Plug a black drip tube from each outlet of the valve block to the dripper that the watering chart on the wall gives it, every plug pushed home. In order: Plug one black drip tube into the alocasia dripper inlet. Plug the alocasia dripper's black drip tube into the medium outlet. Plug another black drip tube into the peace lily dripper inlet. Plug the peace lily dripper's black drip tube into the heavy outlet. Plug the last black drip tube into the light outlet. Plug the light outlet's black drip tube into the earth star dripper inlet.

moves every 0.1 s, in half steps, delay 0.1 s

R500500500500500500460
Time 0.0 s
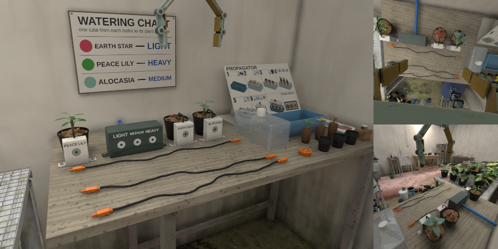C519 R502508461500600500590500544176e586358410

R507512502500508500460
R516530505500522500460
R532562514500538500460
R548590522500552500460
R559608526500560500460
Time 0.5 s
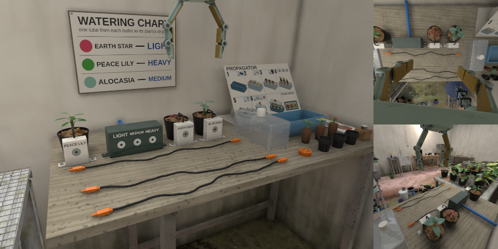C519 R508520464501600500598500520135e584361414

R562610527500562500460
R562612527501562502460
R560612528501562502460
R562612527503562500460
R560610528502562499460
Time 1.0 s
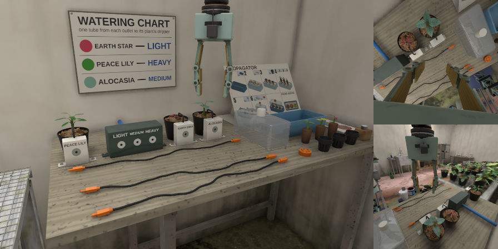C519 R522546470500600499595500469070e582369424

R560610528502560499464
R561612530502560499500
R557608527503560500500
R553602525503562500500
R544582523503554500500
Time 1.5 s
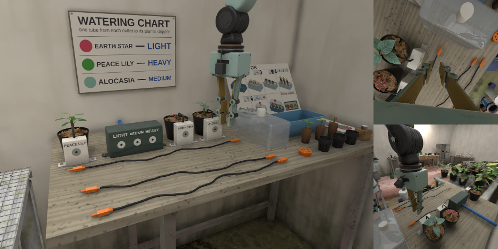C519 R539578478500600499560499420027e579388443

R529556516503544500500
R516526508503528500500
R505508504
hold
hold
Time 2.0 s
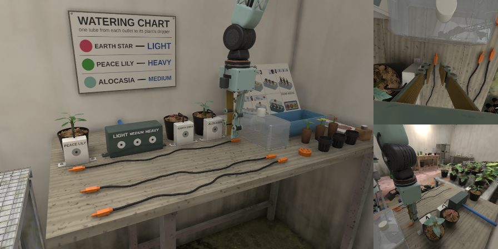C519 R543585480500600500540500409027e578393447

R502502499
R511514505
R518526511
R515534511
R509530506
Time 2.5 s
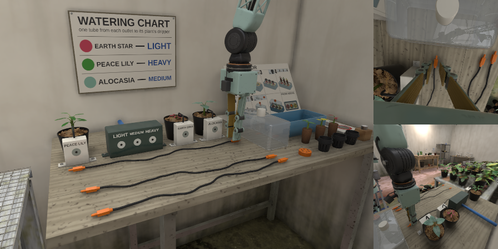C519 R545589482500600500541500409027e578395449

R501518502
R500508500
hold
hold
R500500500500500500474
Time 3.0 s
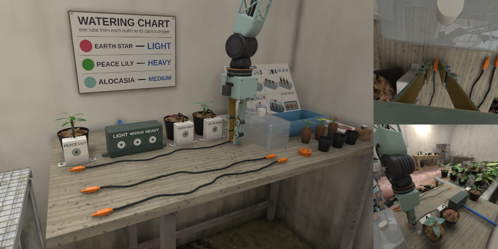C519 R546592482500600500541500409027e578399451

hold
hold
hold
hold
hold
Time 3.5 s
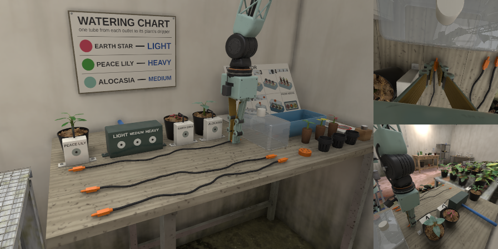C519 R546592482500600500541500409012e578399451

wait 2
R500492500
R502480499500496500500
R500466497500486500500
R499458496500472500500
R495452494499456498500
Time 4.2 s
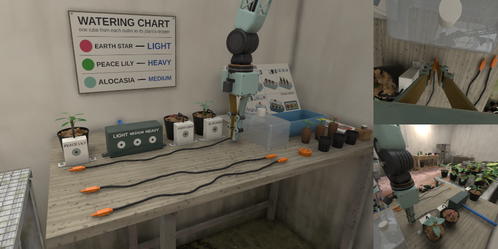C519 R546586482499600501550501413012e580393449

R496452491499444498500
R491454487499440498500
R487460482499438498500
R479470475499438498500
R473482470499438498500
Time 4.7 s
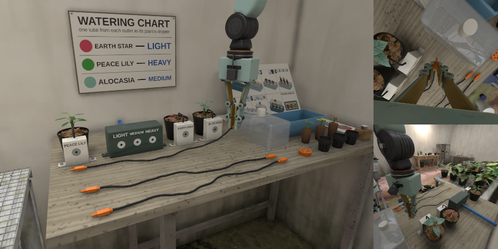C519 R543575478500600500587500451011e581385442

R466498470500440500500
R465512476500440500500
R471526491498438501500
R478534507498438501500
R484534522498440501500
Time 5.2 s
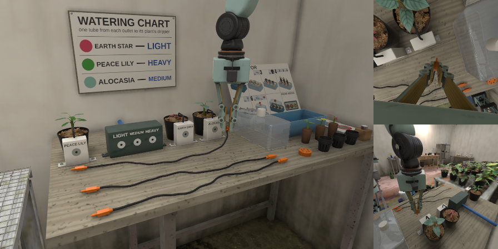C519 R536578473501600500600499500011e576387439

R486528528498442501500
R488516524498450501500
R492506516498462501500
R498500507500478500500
hold
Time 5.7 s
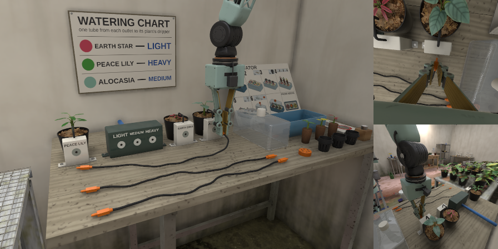C519 R533583478501600498591500542011e574394443

hold
hold
hold
R493500508
R488500514
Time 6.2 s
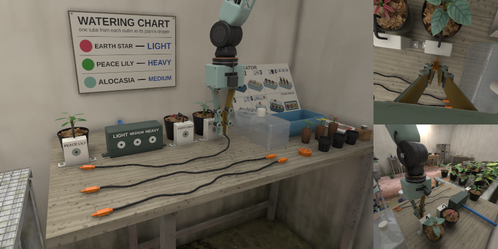C519 R532583479501600498590500544011e574394443

R489500515
R492500513
R494500512
R494500512
R496500508
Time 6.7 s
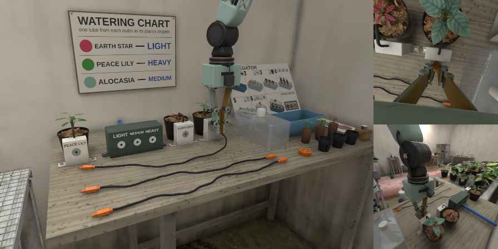C519 R530583482501600498590499543011e573396445

hold
R498500504501500502500
hold
hold
R496500508
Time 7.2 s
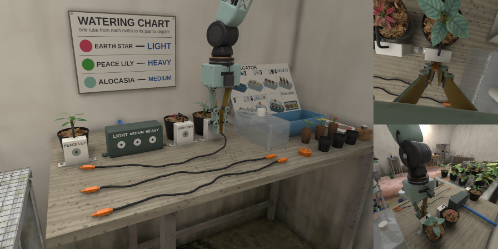C519 R530583483501600498590500543011e574396445

R493500515
R491500519
R490500520
hold
hold
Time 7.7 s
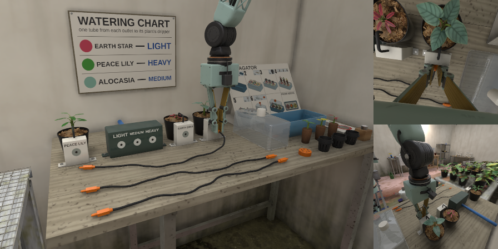C519 R529583485502600497590500543011e573398446

hold
R498500504
R500500497
R502500496
hold
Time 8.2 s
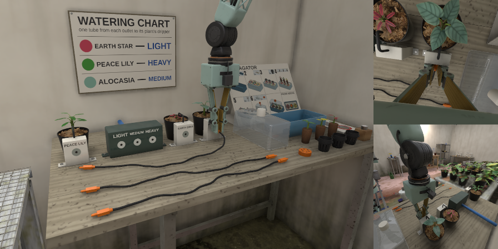C519 R529583484500600499590500543011e574397446

hold
R502500499497500500514
R500500500
hold
hold
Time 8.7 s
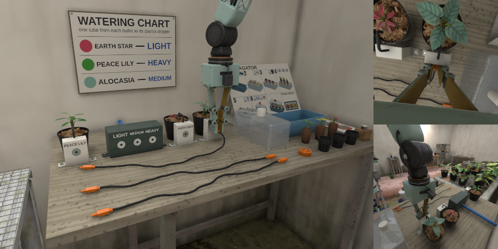C519 R529583484501600498590500544022e574397446

hold
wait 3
R505482489
R504462472503498500500
R490442445504490502500
R464440424503478500500
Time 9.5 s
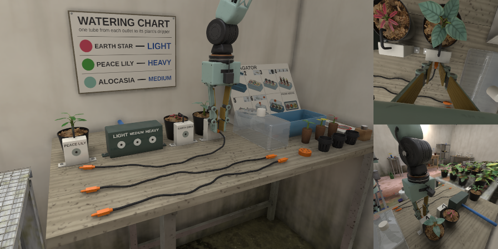C519 R530579482500600499590500544026e575393443

R428462422502466499500
R399488430499458498500
R382506437498454497500
R379506440499452498500
R382502440498452501500
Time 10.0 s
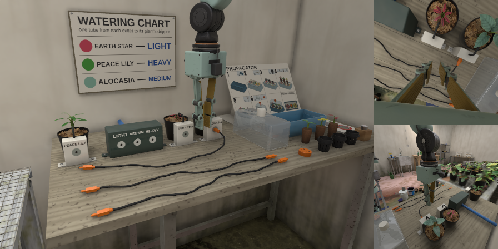C519 R511572464500600501573499568026e566389427

R380504441498454501500
R380502441498454504500
R380504441498454504500
R381502443499452506500
R379504443501452504500
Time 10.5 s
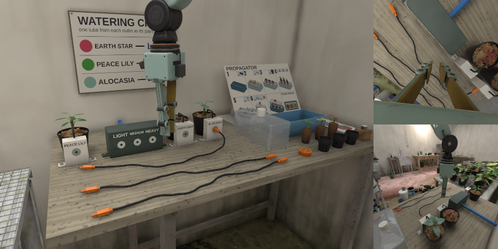C519 R480572449502600500538499592026e550400414

R379508443500454503500
R378514445500454503500
R381524449499454506500
R385530448499454506500
R391540456499454506500
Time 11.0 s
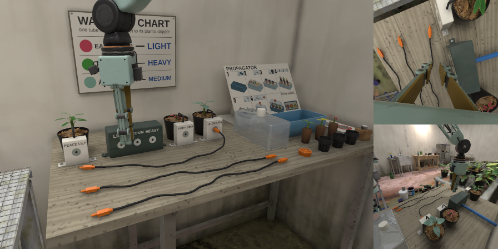C519 R449574434503600500497500600026e536419403

R401552463499454506500
R432550478500462507500
R460538490500472507500
R484520499500484507500
hold
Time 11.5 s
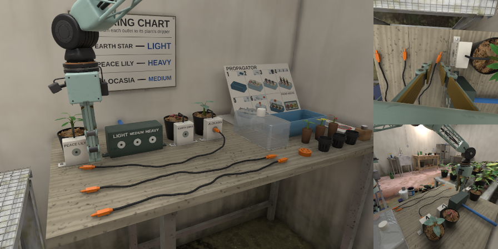C519 R429584426503600500462501592026e527444397

hold
hold
hold
R500500500
R496502498500510500500
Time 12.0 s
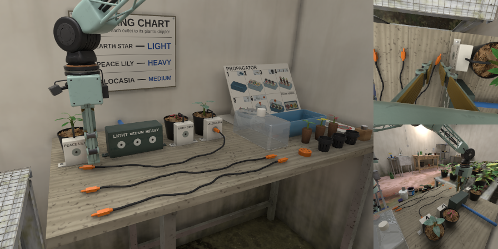C519 R428585426500600500459500591026e527443397

R490508497500526500500
R486518495500538500500
R486530495500542500500
R491534494500532500500
R496528498501516502500
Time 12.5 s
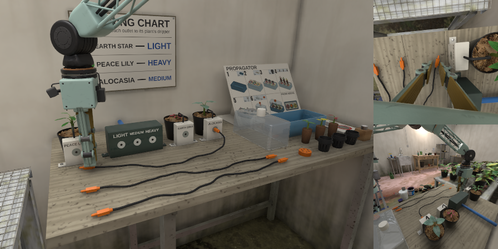C519 R426588425501600500482500598026e526449396

R499514498
R500506500
hold
hold
hold
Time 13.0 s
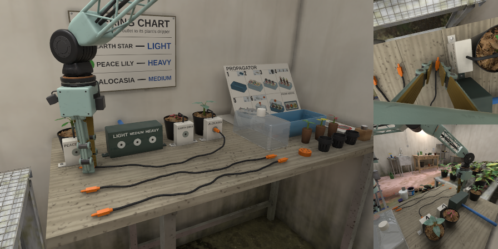C519 R425592425500600501489499599026e525452396

R500500500500500500474
hold
hold
hold
hold
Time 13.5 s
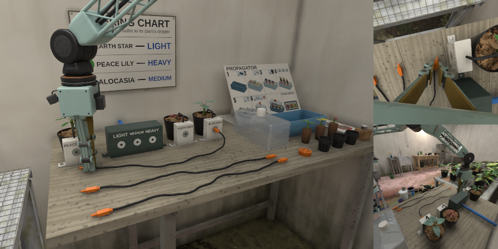C519 R425592425500600501489499599012e525451396

hold
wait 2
R502486499
R505468496500502500500
R518442497500512500500
R534428500499526498500
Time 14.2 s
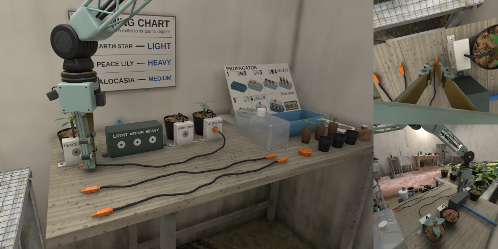C519 R426588425499600501490499600012e525448396

R553430508499540498500
R568446515498550497500
R578468522496554495500
R584482527496556495500
R586494529498556497500
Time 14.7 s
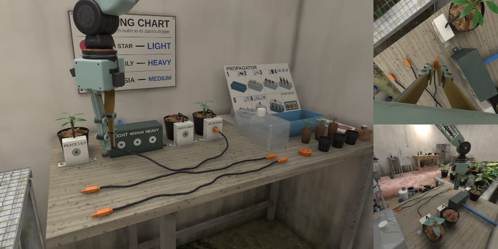C519 R442575428498600501530500595012e533423398

R585502532499556496500
R583508536499554496500
R574516537499554496500
R548532542498556497500
R515544544496554495500
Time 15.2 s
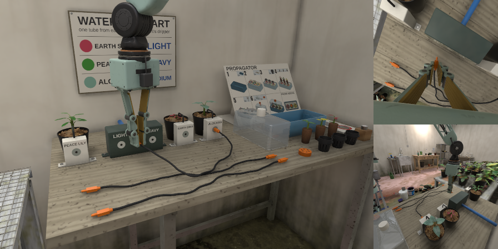C519 R462577437499600500572501569012e541410405

R494538539496546495500
R490520527498534497500
R492502513501518502500
hold
hold
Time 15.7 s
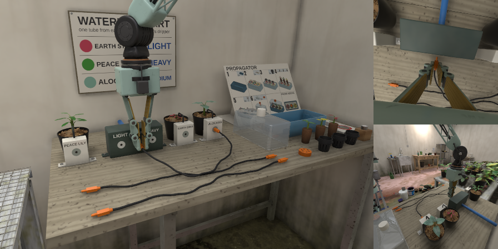C519 R461583444501600498590500544012e540418412

hold
hold
R496502508
R492500513
R492502516
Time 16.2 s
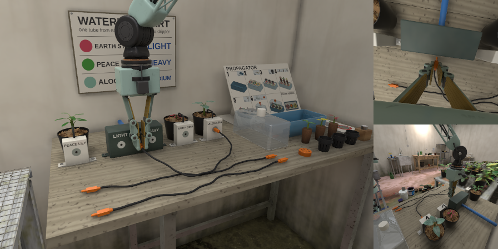C519 R461583445501600498590500544012e540418412

R492500513
R494500512
R494500512
R493500515
R490500517
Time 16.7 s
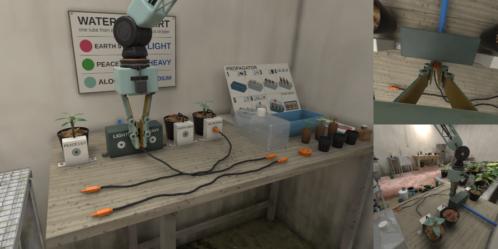C519 R459583448501600498590500544012e540420413

R491500519
R490500517
R490500517
hold
hold
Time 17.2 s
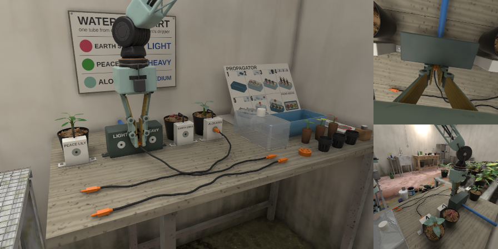C519 R458583450502600497590500544012e540423415

R497500502
R500500497
R502500496
hold
R502500499
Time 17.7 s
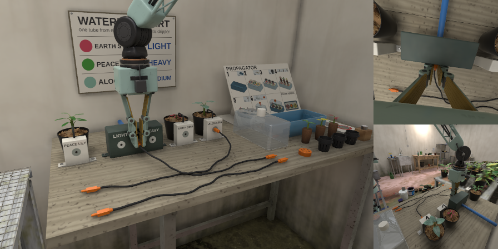C519 R458583450500600498590501544012e540421414

hold
R502500499500500500514
hold
R500500500
hold
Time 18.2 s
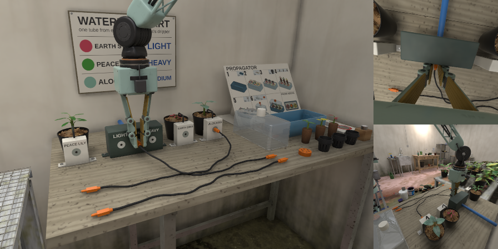C519 R459583449500600498590500544024e540421414

hold
hold
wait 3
R504488492
R507474482503498500500
R507454465503488500500
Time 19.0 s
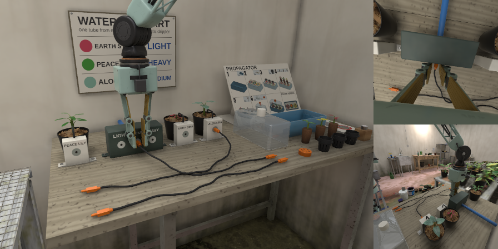C519 R459581449500600498590500544026e540421414

R503446450503474500500
R488456439502460499500
R472472431502448499500
R459492431500444497500
R457500427499442498500
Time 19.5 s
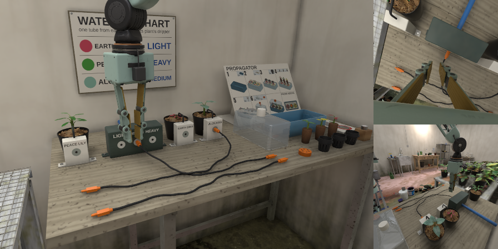C519 R456572434500600501571500570026e541410404

R460502425499442498500
R468506422499444498500
R472506421498444501500
R473510423498444501500
R474522424498444501500
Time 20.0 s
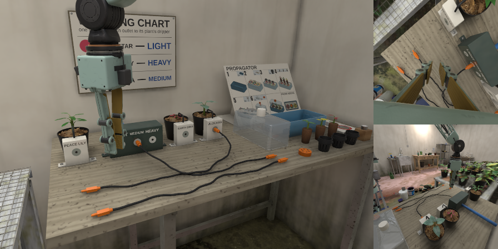C519 R447572415501600500527499596026e535413392

R475534429498444501500
R478546439498444501500
R483550450498446501500
R490544465498454501500
R494528482500466503500
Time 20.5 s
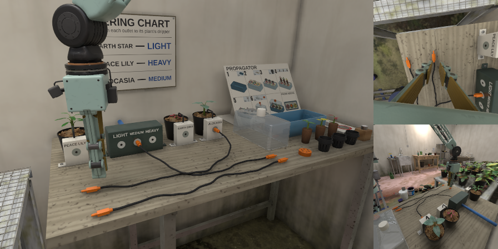C519 R441584398501600501474500596026e529423381

R498512494500480503500
hold
hold
hold
R492514496
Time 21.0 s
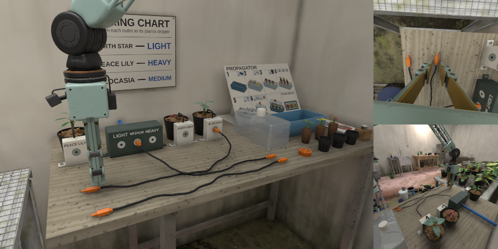C519 R441585397500600500465500594026e529423380

R484528492
R485538493
R492532496
R497518500
hold
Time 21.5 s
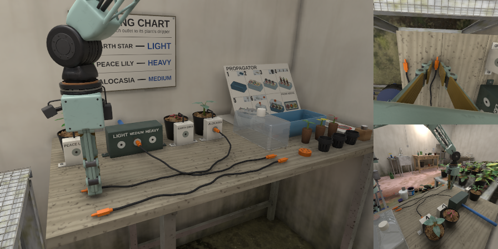C519 R439592396501600500465500594026e526430380

hold
hold
R500500500500500500474
R500500500
hold
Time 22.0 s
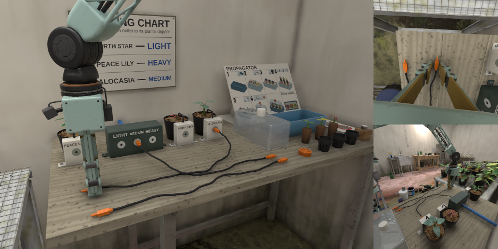C519 R439592396500600500465500594022e526430380

hold
hold
hold
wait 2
R500490500
R500478500
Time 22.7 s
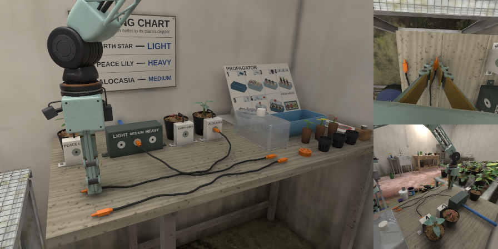C519 R439592396500600500465500594012e526430380

R497458502500512500500
R493444508500526500500
R488440514499542498500
R483446520499552498500
R471456528499556498500
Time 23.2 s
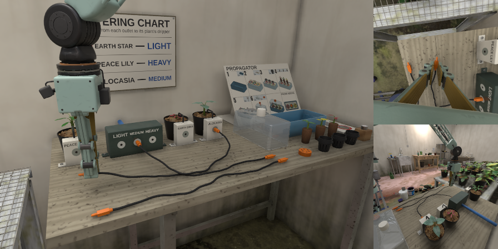C519 R436579399500600500492500600012e529423381

R467468536500556500500
R462484543500558500500
R459496545500558500500
R457506546501556502500
R457512546501556502500
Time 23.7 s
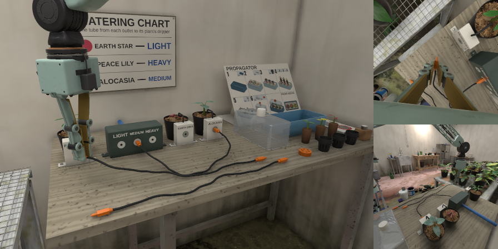C519 R428574408501600500538500593012e527430385

R463522544502556503500
R466530542501556504500
R474538539500556503500
R480536537500556503500
R486528528498548501500
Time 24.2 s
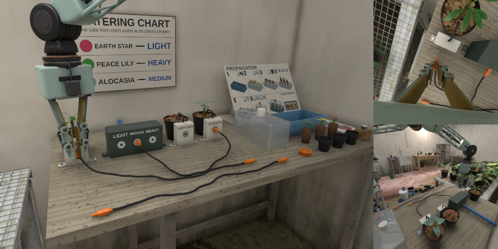C519 R419581420502600499581499558012e524453393

R490512520498536501500
R494502512500518500500
hold
hold
hold
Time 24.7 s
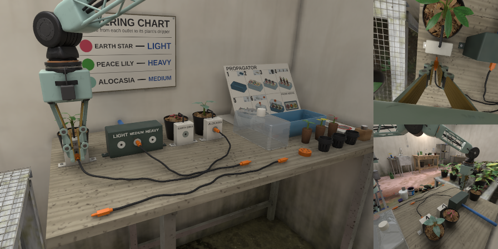C519 R418582423501600498590500544012e524458395

hold
hold
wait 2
R496500508500502500500
R492500513
R492502516
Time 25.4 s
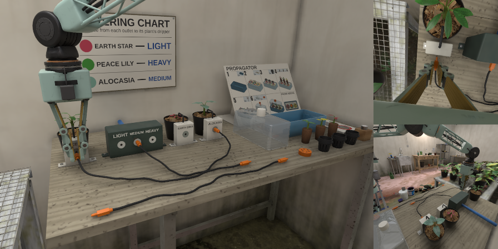C519 R417582424501600498590500543012e523460395

R494502512
R494502512
R494500512
R493500515
R490502517
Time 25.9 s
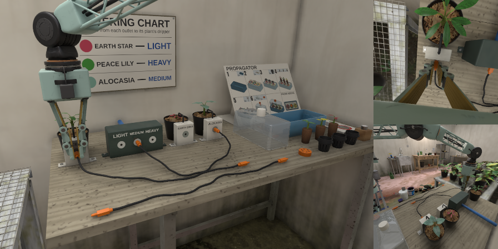C519 R416583426502600498590499543012e523465397

R491502519
R491500519
R492502516
hold
hold
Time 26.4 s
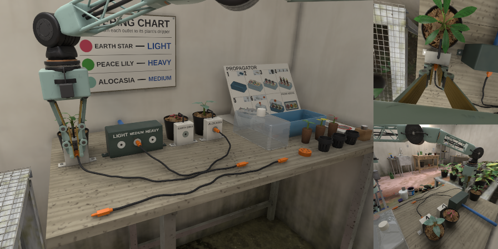C519 R414582428502600497590499543012e523472398

hold
R500502503
R500502497
R502500496
hold
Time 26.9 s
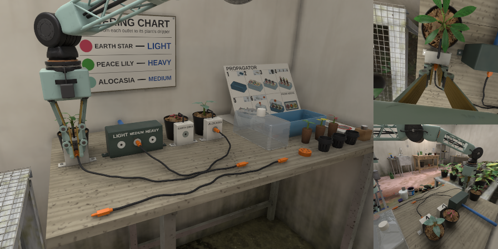C519 R415583428501600498590500543012e523469398

hold
R501500502500500500514
hold
hold
hold
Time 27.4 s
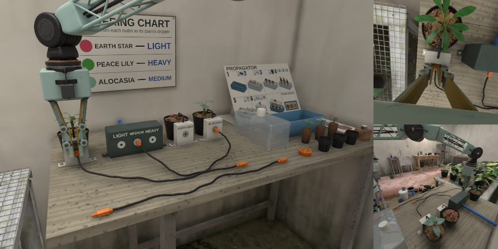C519 R415583428501600498590500544022e523467398

hold
hold
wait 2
R506484491
R515466479
R531452478503506500500
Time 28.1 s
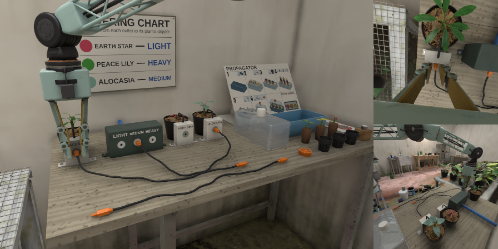C519 R415581427501600498590500543026e524460397

R546454481503512500500
R557456486503516500500
R575466497500524500500
R594486510499534498500
R611502520498540497500
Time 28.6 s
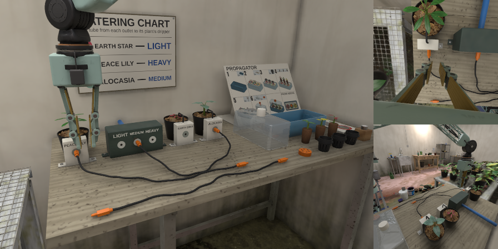C519 R427571424499600501595501532026e529432395

R619502520498544497500
R622498515498546497500
R623498509498546494500
R623500509498544494500
R623502509498544494500
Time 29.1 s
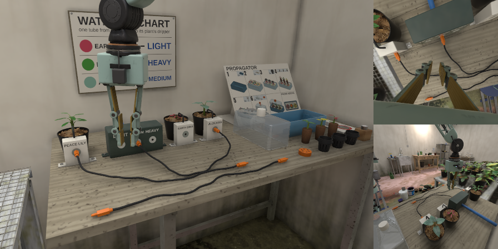C519 R458572428497600500600503494026e541406399

R622500507498546494500
R621500506498546494500
R624502506498546494500
R624504506498544494500
R622508507498544494500
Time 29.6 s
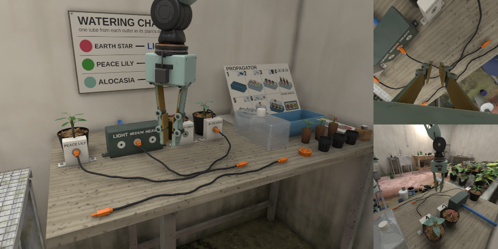C519 R493572429497600501587503451026e555387405

R622512507498546494500
R621518506498546494500
R618524505498546494500
R612534504499544496500
R604546506498544497500
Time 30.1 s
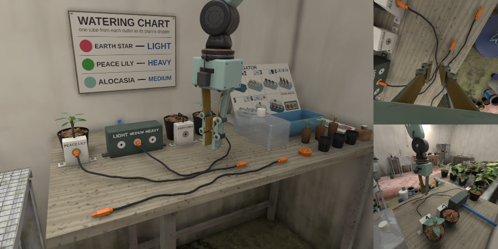C519 R521575431498600500564502423026e562381410

R578548505498540497500
R547540503499532496500
R520522500499520496500
hold
R503502500
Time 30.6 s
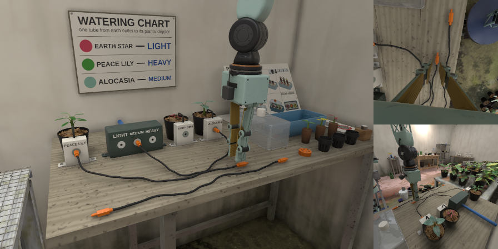C519 R538585431499600500537501407026e563385418

hold
hold
R506508501500496500500
R515522504500488500500
R518534504500486500500
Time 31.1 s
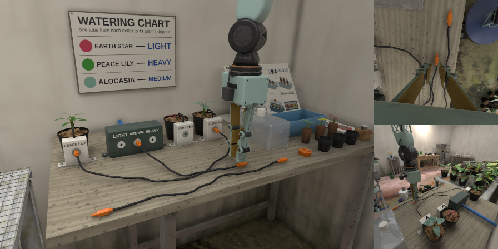C519 R539586431500600500538500408026e562387419

R511534502
R504524499
hold
R500502500
hold
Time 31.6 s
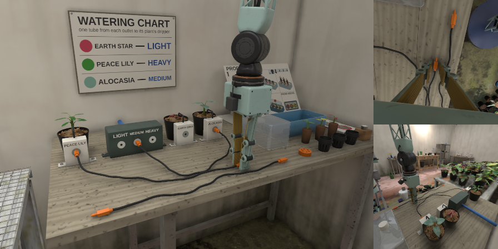C519 R542592432500600500543500410026e560392421

R500500500500500500474
hold
hold
hold
hold
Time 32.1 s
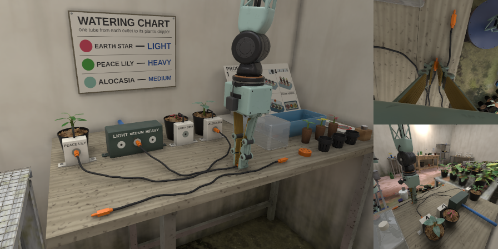C519 R542592432500600500543500410012e560391421

hold
hold
hold
R497482500
R491462501500498500500
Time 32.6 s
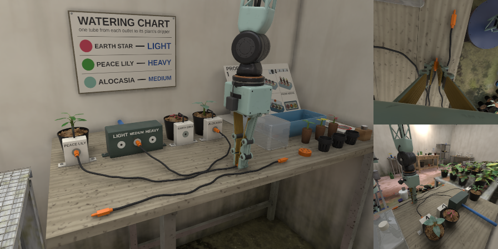C519 R542592432500600500543500410012e561391421

R471438504500486500500
R445430510500472500500
R422438512500456497500
R407456516500446497500
R396476517500440500500
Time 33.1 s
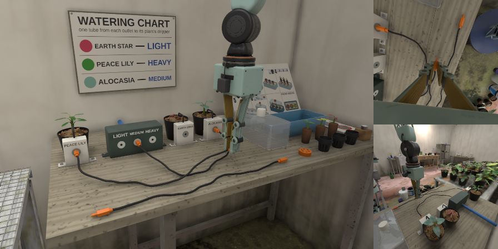C519 R532578433500600500559500419012e565381415

R393486516498438501500
R393496516501438504500
R394500518501438504500
R394504518501438504500
R393506519501440504500
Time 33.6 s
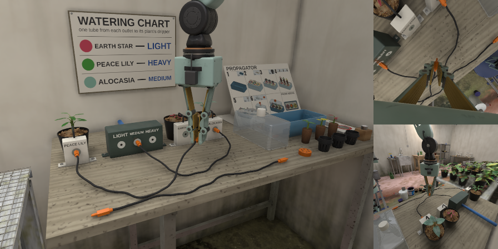C519 R505574438502600499593498462011e558388412

R394510521501440504500
R397516526502440506500
R415532533499440506500
R438546538499440506500
R463540537499450506500
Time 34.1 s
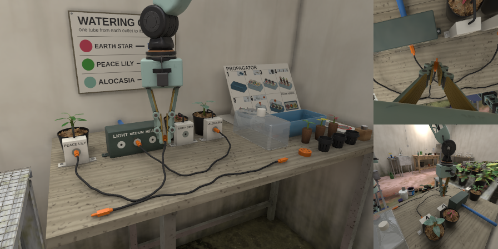C519 R478578445503600499598497522011e546408414

R480522530499462506500
R493506518501480504500
hold
hold
R500498500500500500500
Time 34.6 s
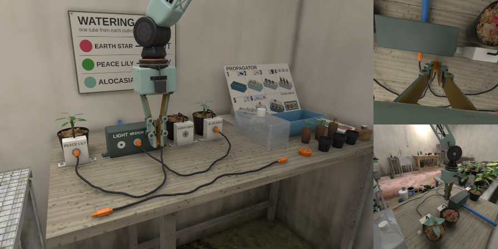C519 R474583450501600498590500544011e545412416

R500500500
hold
hold
hold
R496500508
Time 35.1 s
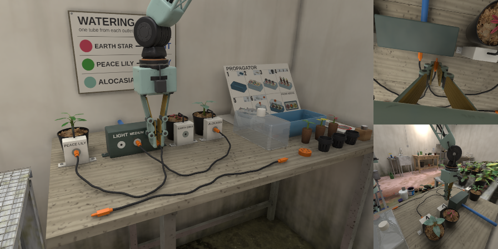C519 R474583450501600498590500544011e545412416

R491500514
R490500517
R492500513
R494500512
R494500512
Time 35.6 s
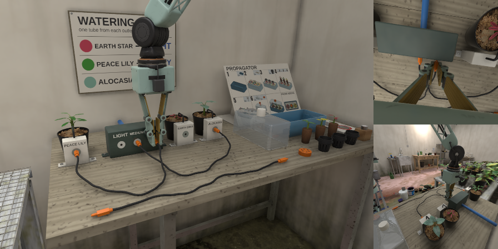C519 R472583453501600498590500543011e545414418

R493500515
R490498520
R488500524
R486502528
hold
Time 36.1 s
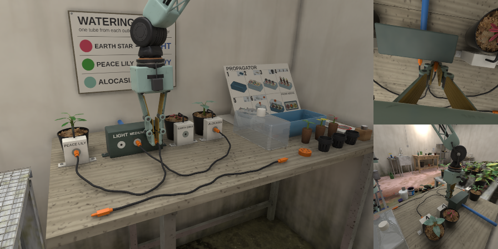C519 R472583453502600497590499544011e545416419

hold
R489502515
R495500504
R502500496
R506498491
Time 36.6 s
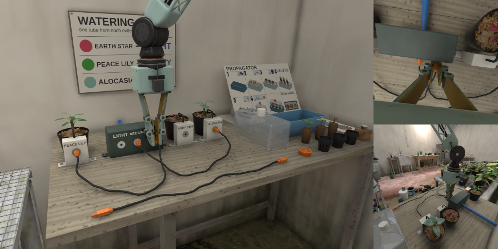C519 R472583453501600498590500544011e545415419

R508498484
R507500482
R506502488
hold
hold
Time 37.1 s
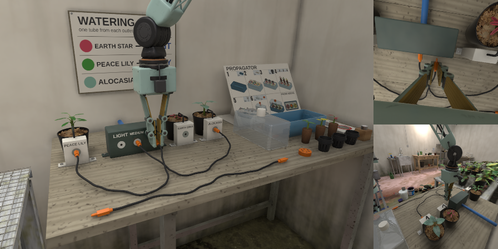C519 R473583450501600499590500543011e545412417

hold
R498500507
R494500512
R493500515
R494500512
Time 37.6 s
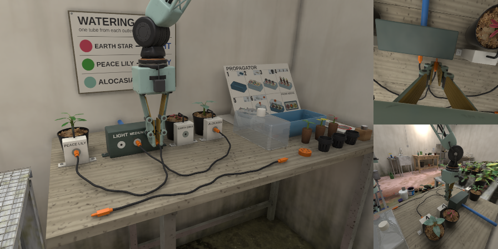C519 R473583452501600498590500544011e545414418

R494500512
R493500510
R496500508
hold
hold
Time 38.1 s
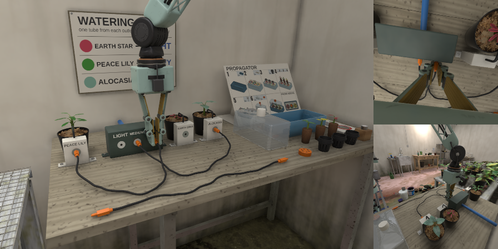C519 R472583454502600498590500543011e545415419

R499500498
R502500493
R502502493
R500504497
R498504501
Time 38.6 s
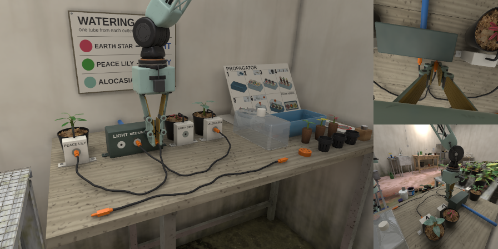C519 R472583453501600498590500543011e545414418

R496502505
R494500509
R495500511
hold
hold
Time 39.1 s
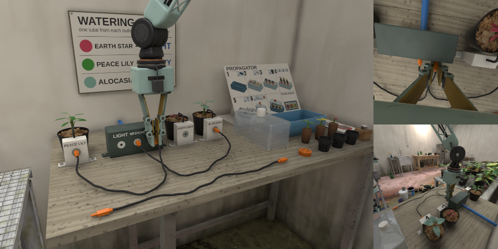C519 R472583453502600497590500544011e545415419

R500500500
R502500493
R502494493
R502490496
R500490503
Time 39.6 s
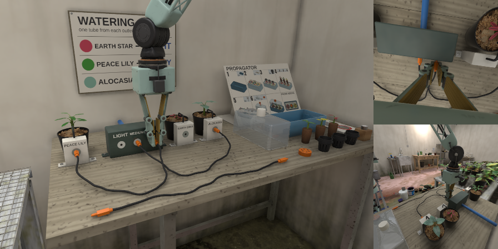C519 R472583453501600499590500543011e545414418

R498498507
R494500509
R494502509
R494500509
hold
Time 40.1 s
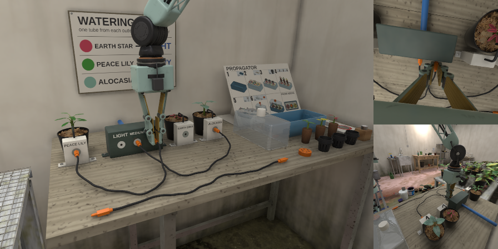C519 R472582454502600497590499543011e545415419

hold
R498498501
R502500493
R502508493
R502514496
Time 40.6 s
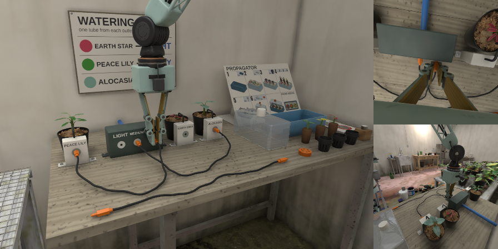C519 R472582453501600498590500543011e545413418

R498514501
R498504507
R495498511
R495500511
hold
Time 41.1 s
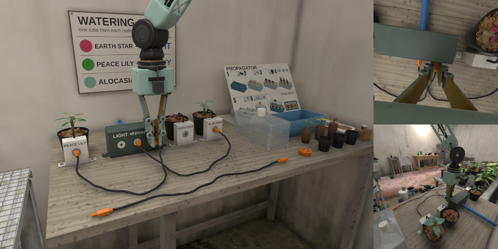C519 R472584454502600498590500544011e545415419

R498498504
hold
hold
R496498508
R493498515
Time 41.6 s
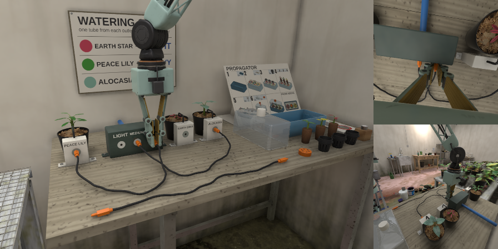C519 R471584454501600498590500544011e545416419

R490498520
R490500520
R490500517
hold
R492500513
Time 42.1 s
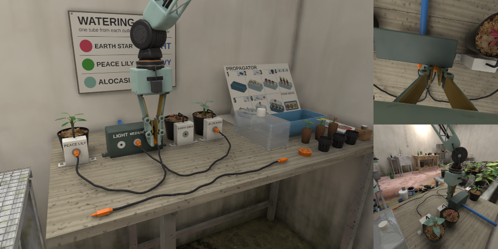C519 R471584456502600497590499544011e544418420

hold
hold
R492500516
R490500517
hold
R490500517
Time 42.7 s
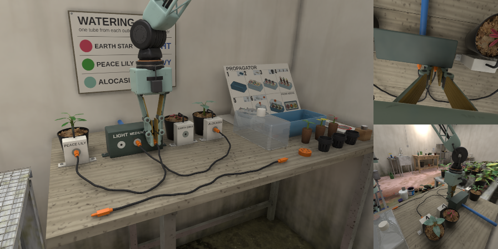C519 R470584456503600496590499544011e544418420

hold
hold
R496500505
R500500497
R502500496
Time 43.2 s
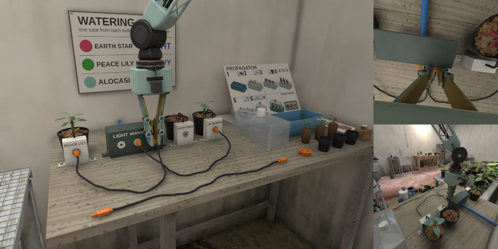C519 R470584456502600498590500544011e544418420

hold
hold
R503498500500500500515
hold
R502500499
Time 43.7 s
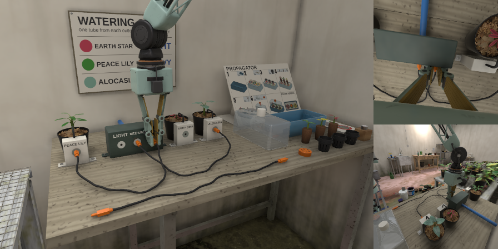C519 R470584456501600498590500544012e545417420

hold
hold
hold
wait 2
R503482490
R508464477503498500500
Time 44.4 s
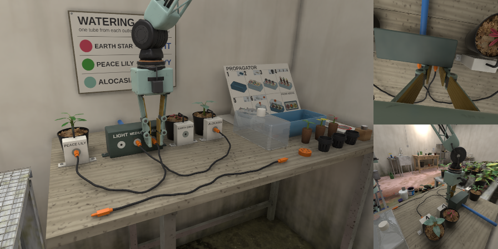C519 R471584456501600498590500544027e545416420

R506438451504486502500
R501430427503472500500
R484450407502456499500
R468482395500444497500
R463504386499438496500
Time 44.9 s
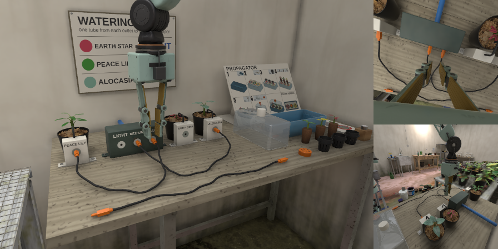C519 R471571442499600500581501559027e547402409

R469506384499438498500
R474500383499438498500
R477502383497438500500
R477504383497438500500
R479506384498438501500
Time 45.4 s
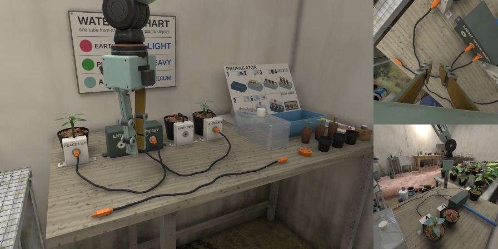C519 R463572412501600501536499593027e541402390

R479516384498438501500
R480528388497440500500
R481544400497440500500
R485554415497440500500
R489548441498450501500
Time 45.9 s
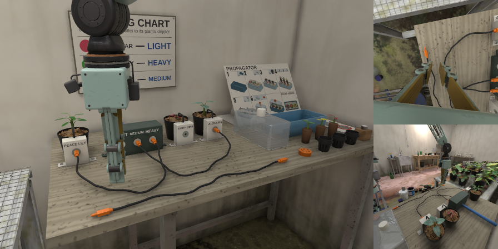C519 R457579381501600501476499597027e534408369

R494534468498462501500
R499516488497480502500
R500506497
hold
hold
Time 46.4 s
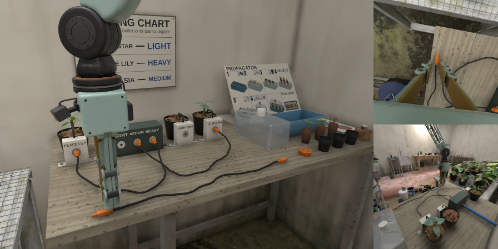C519 R456585375500600501454500589027e532411367

R490514497
R482528493
R482538493
R492532496
R499516498
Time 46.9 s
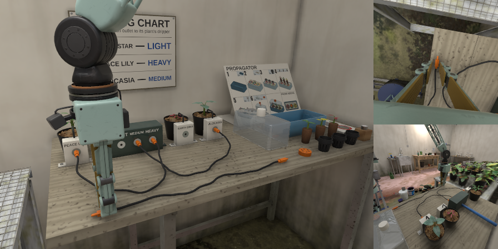C519 R453590374501600500454500589027e530416366

hold
hold
hold
R500500500500500500474
hold
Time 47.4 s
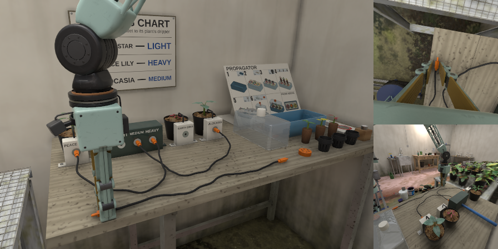C519 R453592373500600500454500589027e529417366

hold
hold
hold
hold
hold
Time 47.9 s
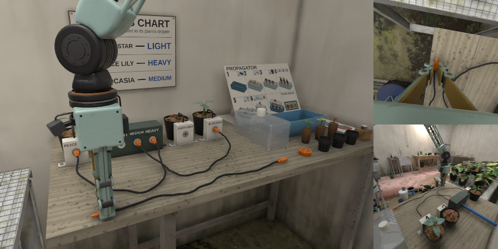C519 R453592373500600500454500589012e529417366

hold
R500484503
R500466507500502500500
R501440524500514500500
R500430544500528500500
R500434567499544498500
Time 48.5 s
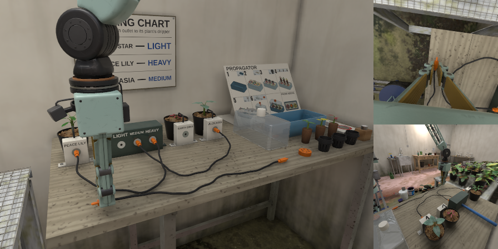C519 R453584376499600500460499592012e531412367

R499452583499556498500
R497474591500562497500
R498486596500562497500
R499494597502560499500
R499498600501560502500
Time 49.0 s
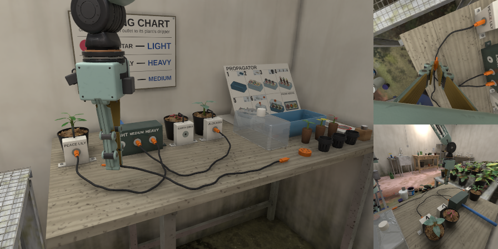C519 R453574399501600499510501599012e535407380

R499502597501562502500
R498504598503562500500
R496510597503560500500
R495516595503560500500
R490532584501562502500
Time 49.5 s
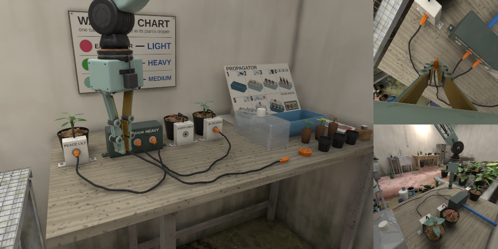C519 R452576426501600499566500575012e537415399

R484542566500560500500
R484536546500550500500
R485520531500538500500
R492504516501520502500
hold
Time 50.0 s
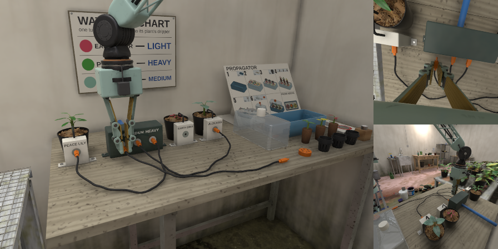C519 R449582438502600497590500544012e535426406

hold
hold
R495500506
R492500513
R492500516
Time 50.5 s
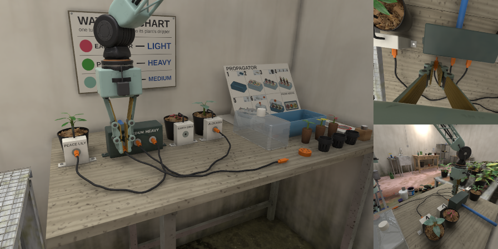C519 R448582439501600498590500544012e535426407

R494502512
R494500512
R492500513
R493500515501502502500
R490502517
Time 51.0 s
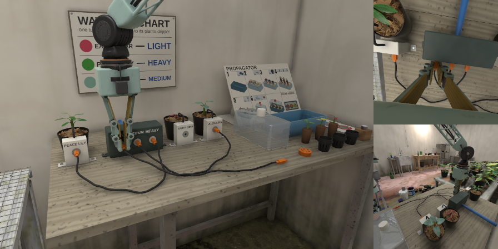C519 R447583442502600497590500544012e535429409

R490500517501500502500
R490500517
R490502517
hold
hold
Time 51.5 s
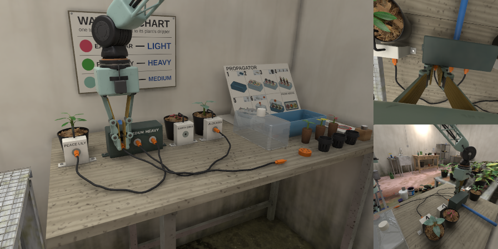C519 R446583444502600497590500543012e535431410

R497502502
R500500497
R502500496
hold
R502500499
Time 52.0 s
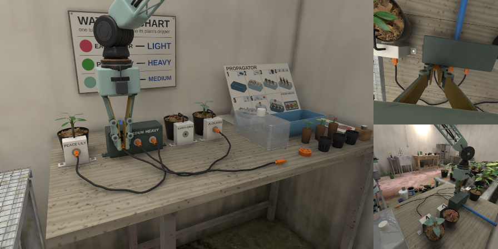C519 R446583444500600498590501543012e535429409

hold
R502500499499500498514
hold
R500500500
hold
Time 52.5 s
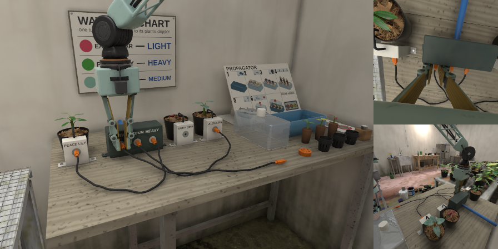C519 R446583443501600498590500544026e535430410

hold
hold
hold
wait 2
R507484490501500502500
R519466479503502500500
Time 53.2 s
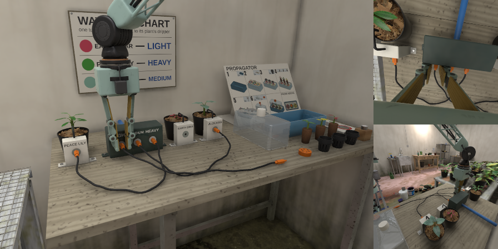C519 R446583444501600498590500544026e535430410

R546442474504510502500
R573438478503518500500
R600458494500528500500
R615484508499538498500
R623504512498542497500
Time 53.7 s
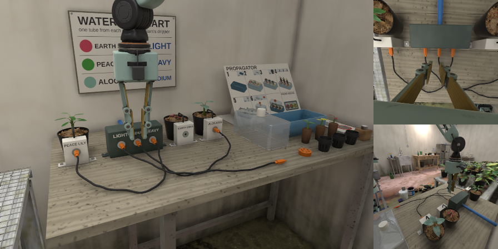C519 R463571439498600501596502529026e543408406

R626502507496542495500
R626500499498542494500
R626502499498542494500
R626500497498542494500
R625500495498542494500
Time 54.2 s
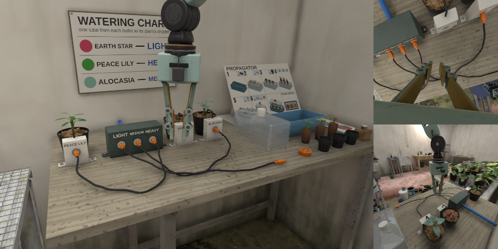C519 R495572440498600501600502492026e555391411

R624502493498542494500
R624502493498542494500
R627502494496542495500
R626506492498542497500
R624510493499542496500
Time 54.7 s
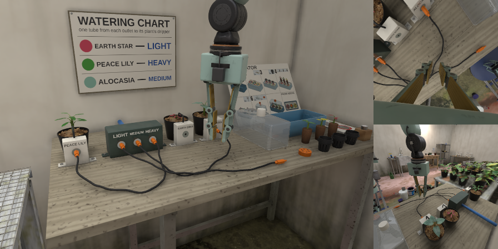C519 R528572439498600500590502455026e567379415

R624514493498542494500
R621520493498542494500
R620526494498542497500
R610538491498540497500
R598546495499540496500
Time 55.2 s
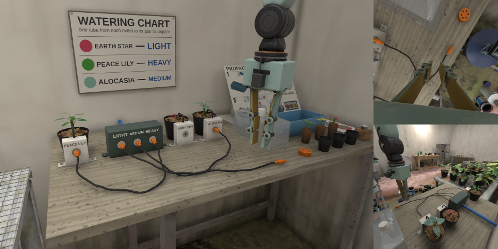C519 R562578437498600501564502423026e576377427

R565544494498534497500
R540536493498526497500
R519524496499514498500
hold
hold
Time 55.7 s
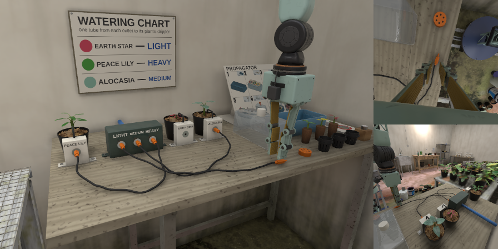C519 R571585436500600501548501412026e575383433

hold
R508514504499516498500
R515530507498528501500
R513536508498522501500
R507530502500508500500
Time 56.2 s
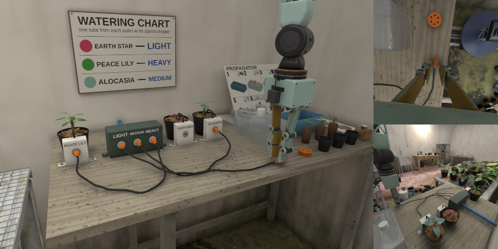C519 R573589437500600500537500407026e575385435

R500518500
hold
hold
hold
R500500500500500500474
hold
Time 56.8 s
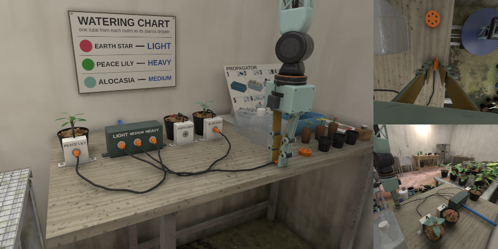C519 R574592437500600500535500406026e573390438

hold
hold
hold
hold
hold
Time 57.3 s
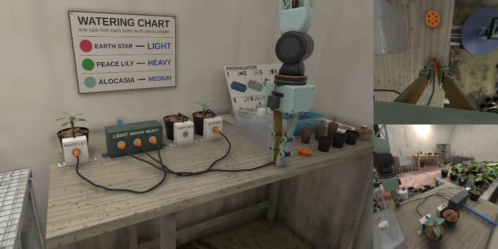C519 R574592437500600500535500406012e573390438

hold
R498482501
R491460501500498500500
R469438508500486500500
R443430517500472500500
R421440523499456498500
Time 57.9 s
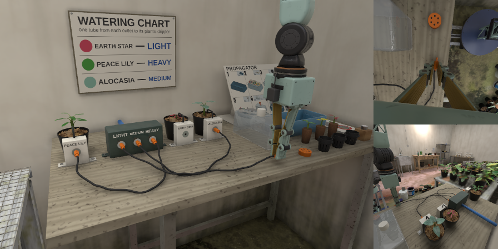C519 R571585438499600501539501408012e576383434

R406456527499444498500
R394476528500438500500
R389486532501436502500
R389494532500434503500
R389500532501434504500
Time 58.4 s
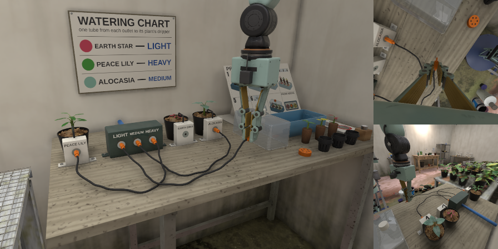C519 R544574446502600500581498442012e573379424

R391504530501436504500
R392504532501436504500
R392508535501436504500
R394514538501436504500
R411530541501436504500
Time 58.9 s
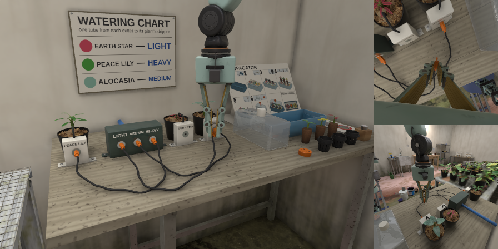C519 R519575453502600499600498491012e565387424

R432544542499438506500
R458540541499448506500
R478524534499460506500
R491508519501476504500
hold
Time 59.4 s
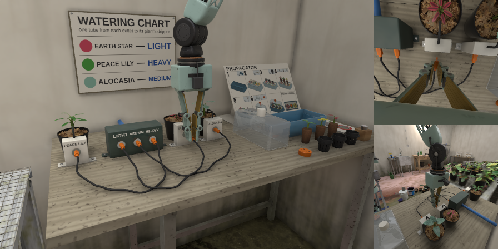C519 R503582463503600497592499540012e558401429

hold
hold
R496500508
R492500516
R490500517
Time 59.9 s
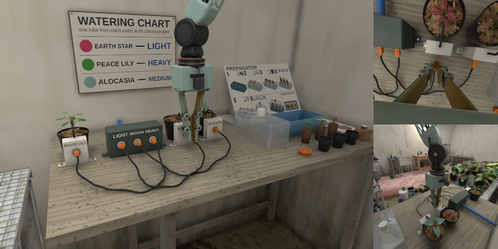C519 R503583464501600498590500544012e558401429

R493502515
R494502512501500502500
R495500511
R498500507
hold
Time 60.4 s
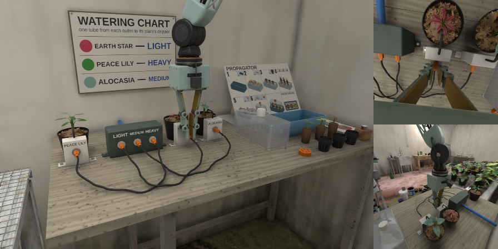C519 R501583468501600498590500544012e558403431

hold
R496500508
R492500513
R490500517
R489502518
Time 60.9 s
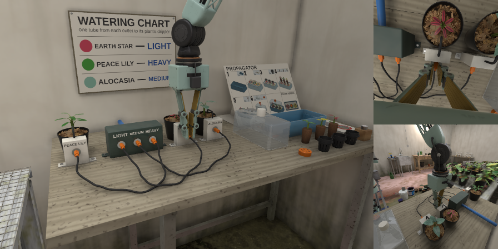C519 R500583469502600498590500544012e558404432

R490502517
hold
hold
R497500502
R500500497
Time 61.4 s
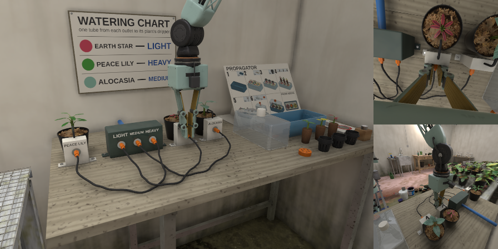C519 R500583470501600498590500544012e558405432

R502500496
R500500497
hold
hold
R502500499500500500514
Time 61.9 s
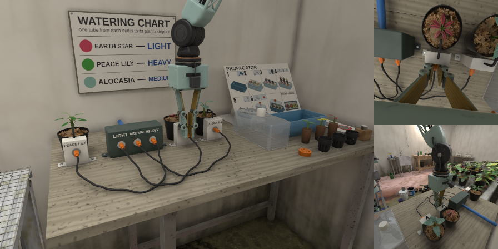C519 R500583470501600498590500544012e558404432

R500500500
hold
hold
hold
hold
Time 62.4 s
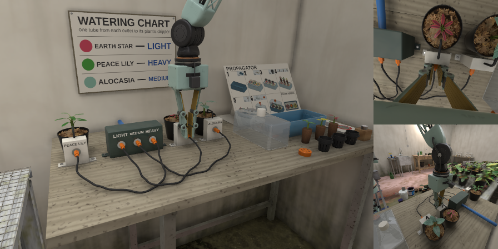C519 R500583470501600498590500544024e558404432

hold
hold
R502484496
R506464488
R513438473
R519424459
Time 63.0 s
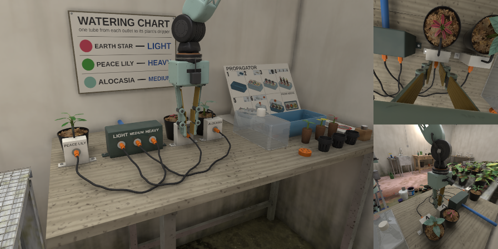C519 R501576467501600498590500544026e561398429

R525416449
R529420444
R529428442
R527436443
R521454457
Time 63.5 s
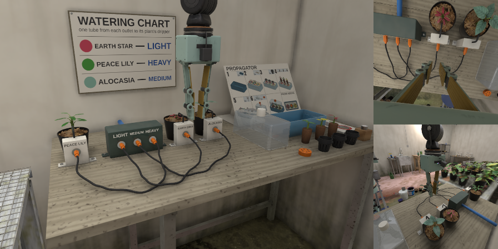C519 R508556453500600500590501544026e569378417

R513474473
R506490488
hold
R500500500
hold
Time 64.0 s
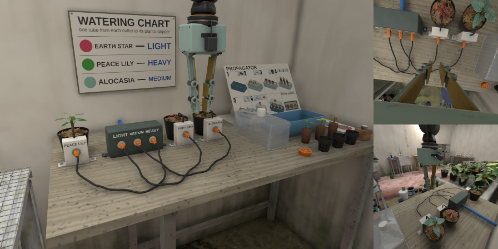C519 R510553450501600499590500544026e571374415

hold
hold
hold
hold
hold
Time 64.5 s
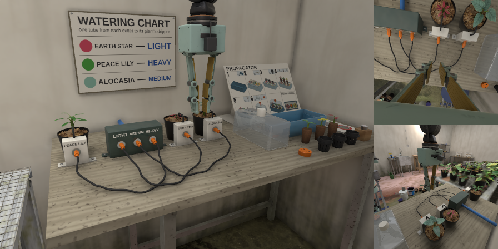C519 R510553450501600498590500544026e571375415

hold
hold
hold
hold
hold
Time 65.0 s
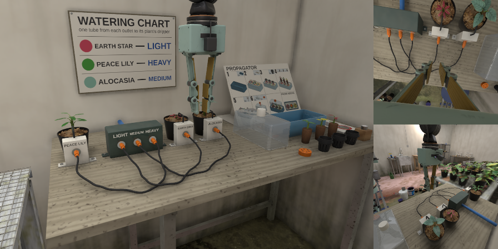C519 R510553450501600498590500544026e571375415

done
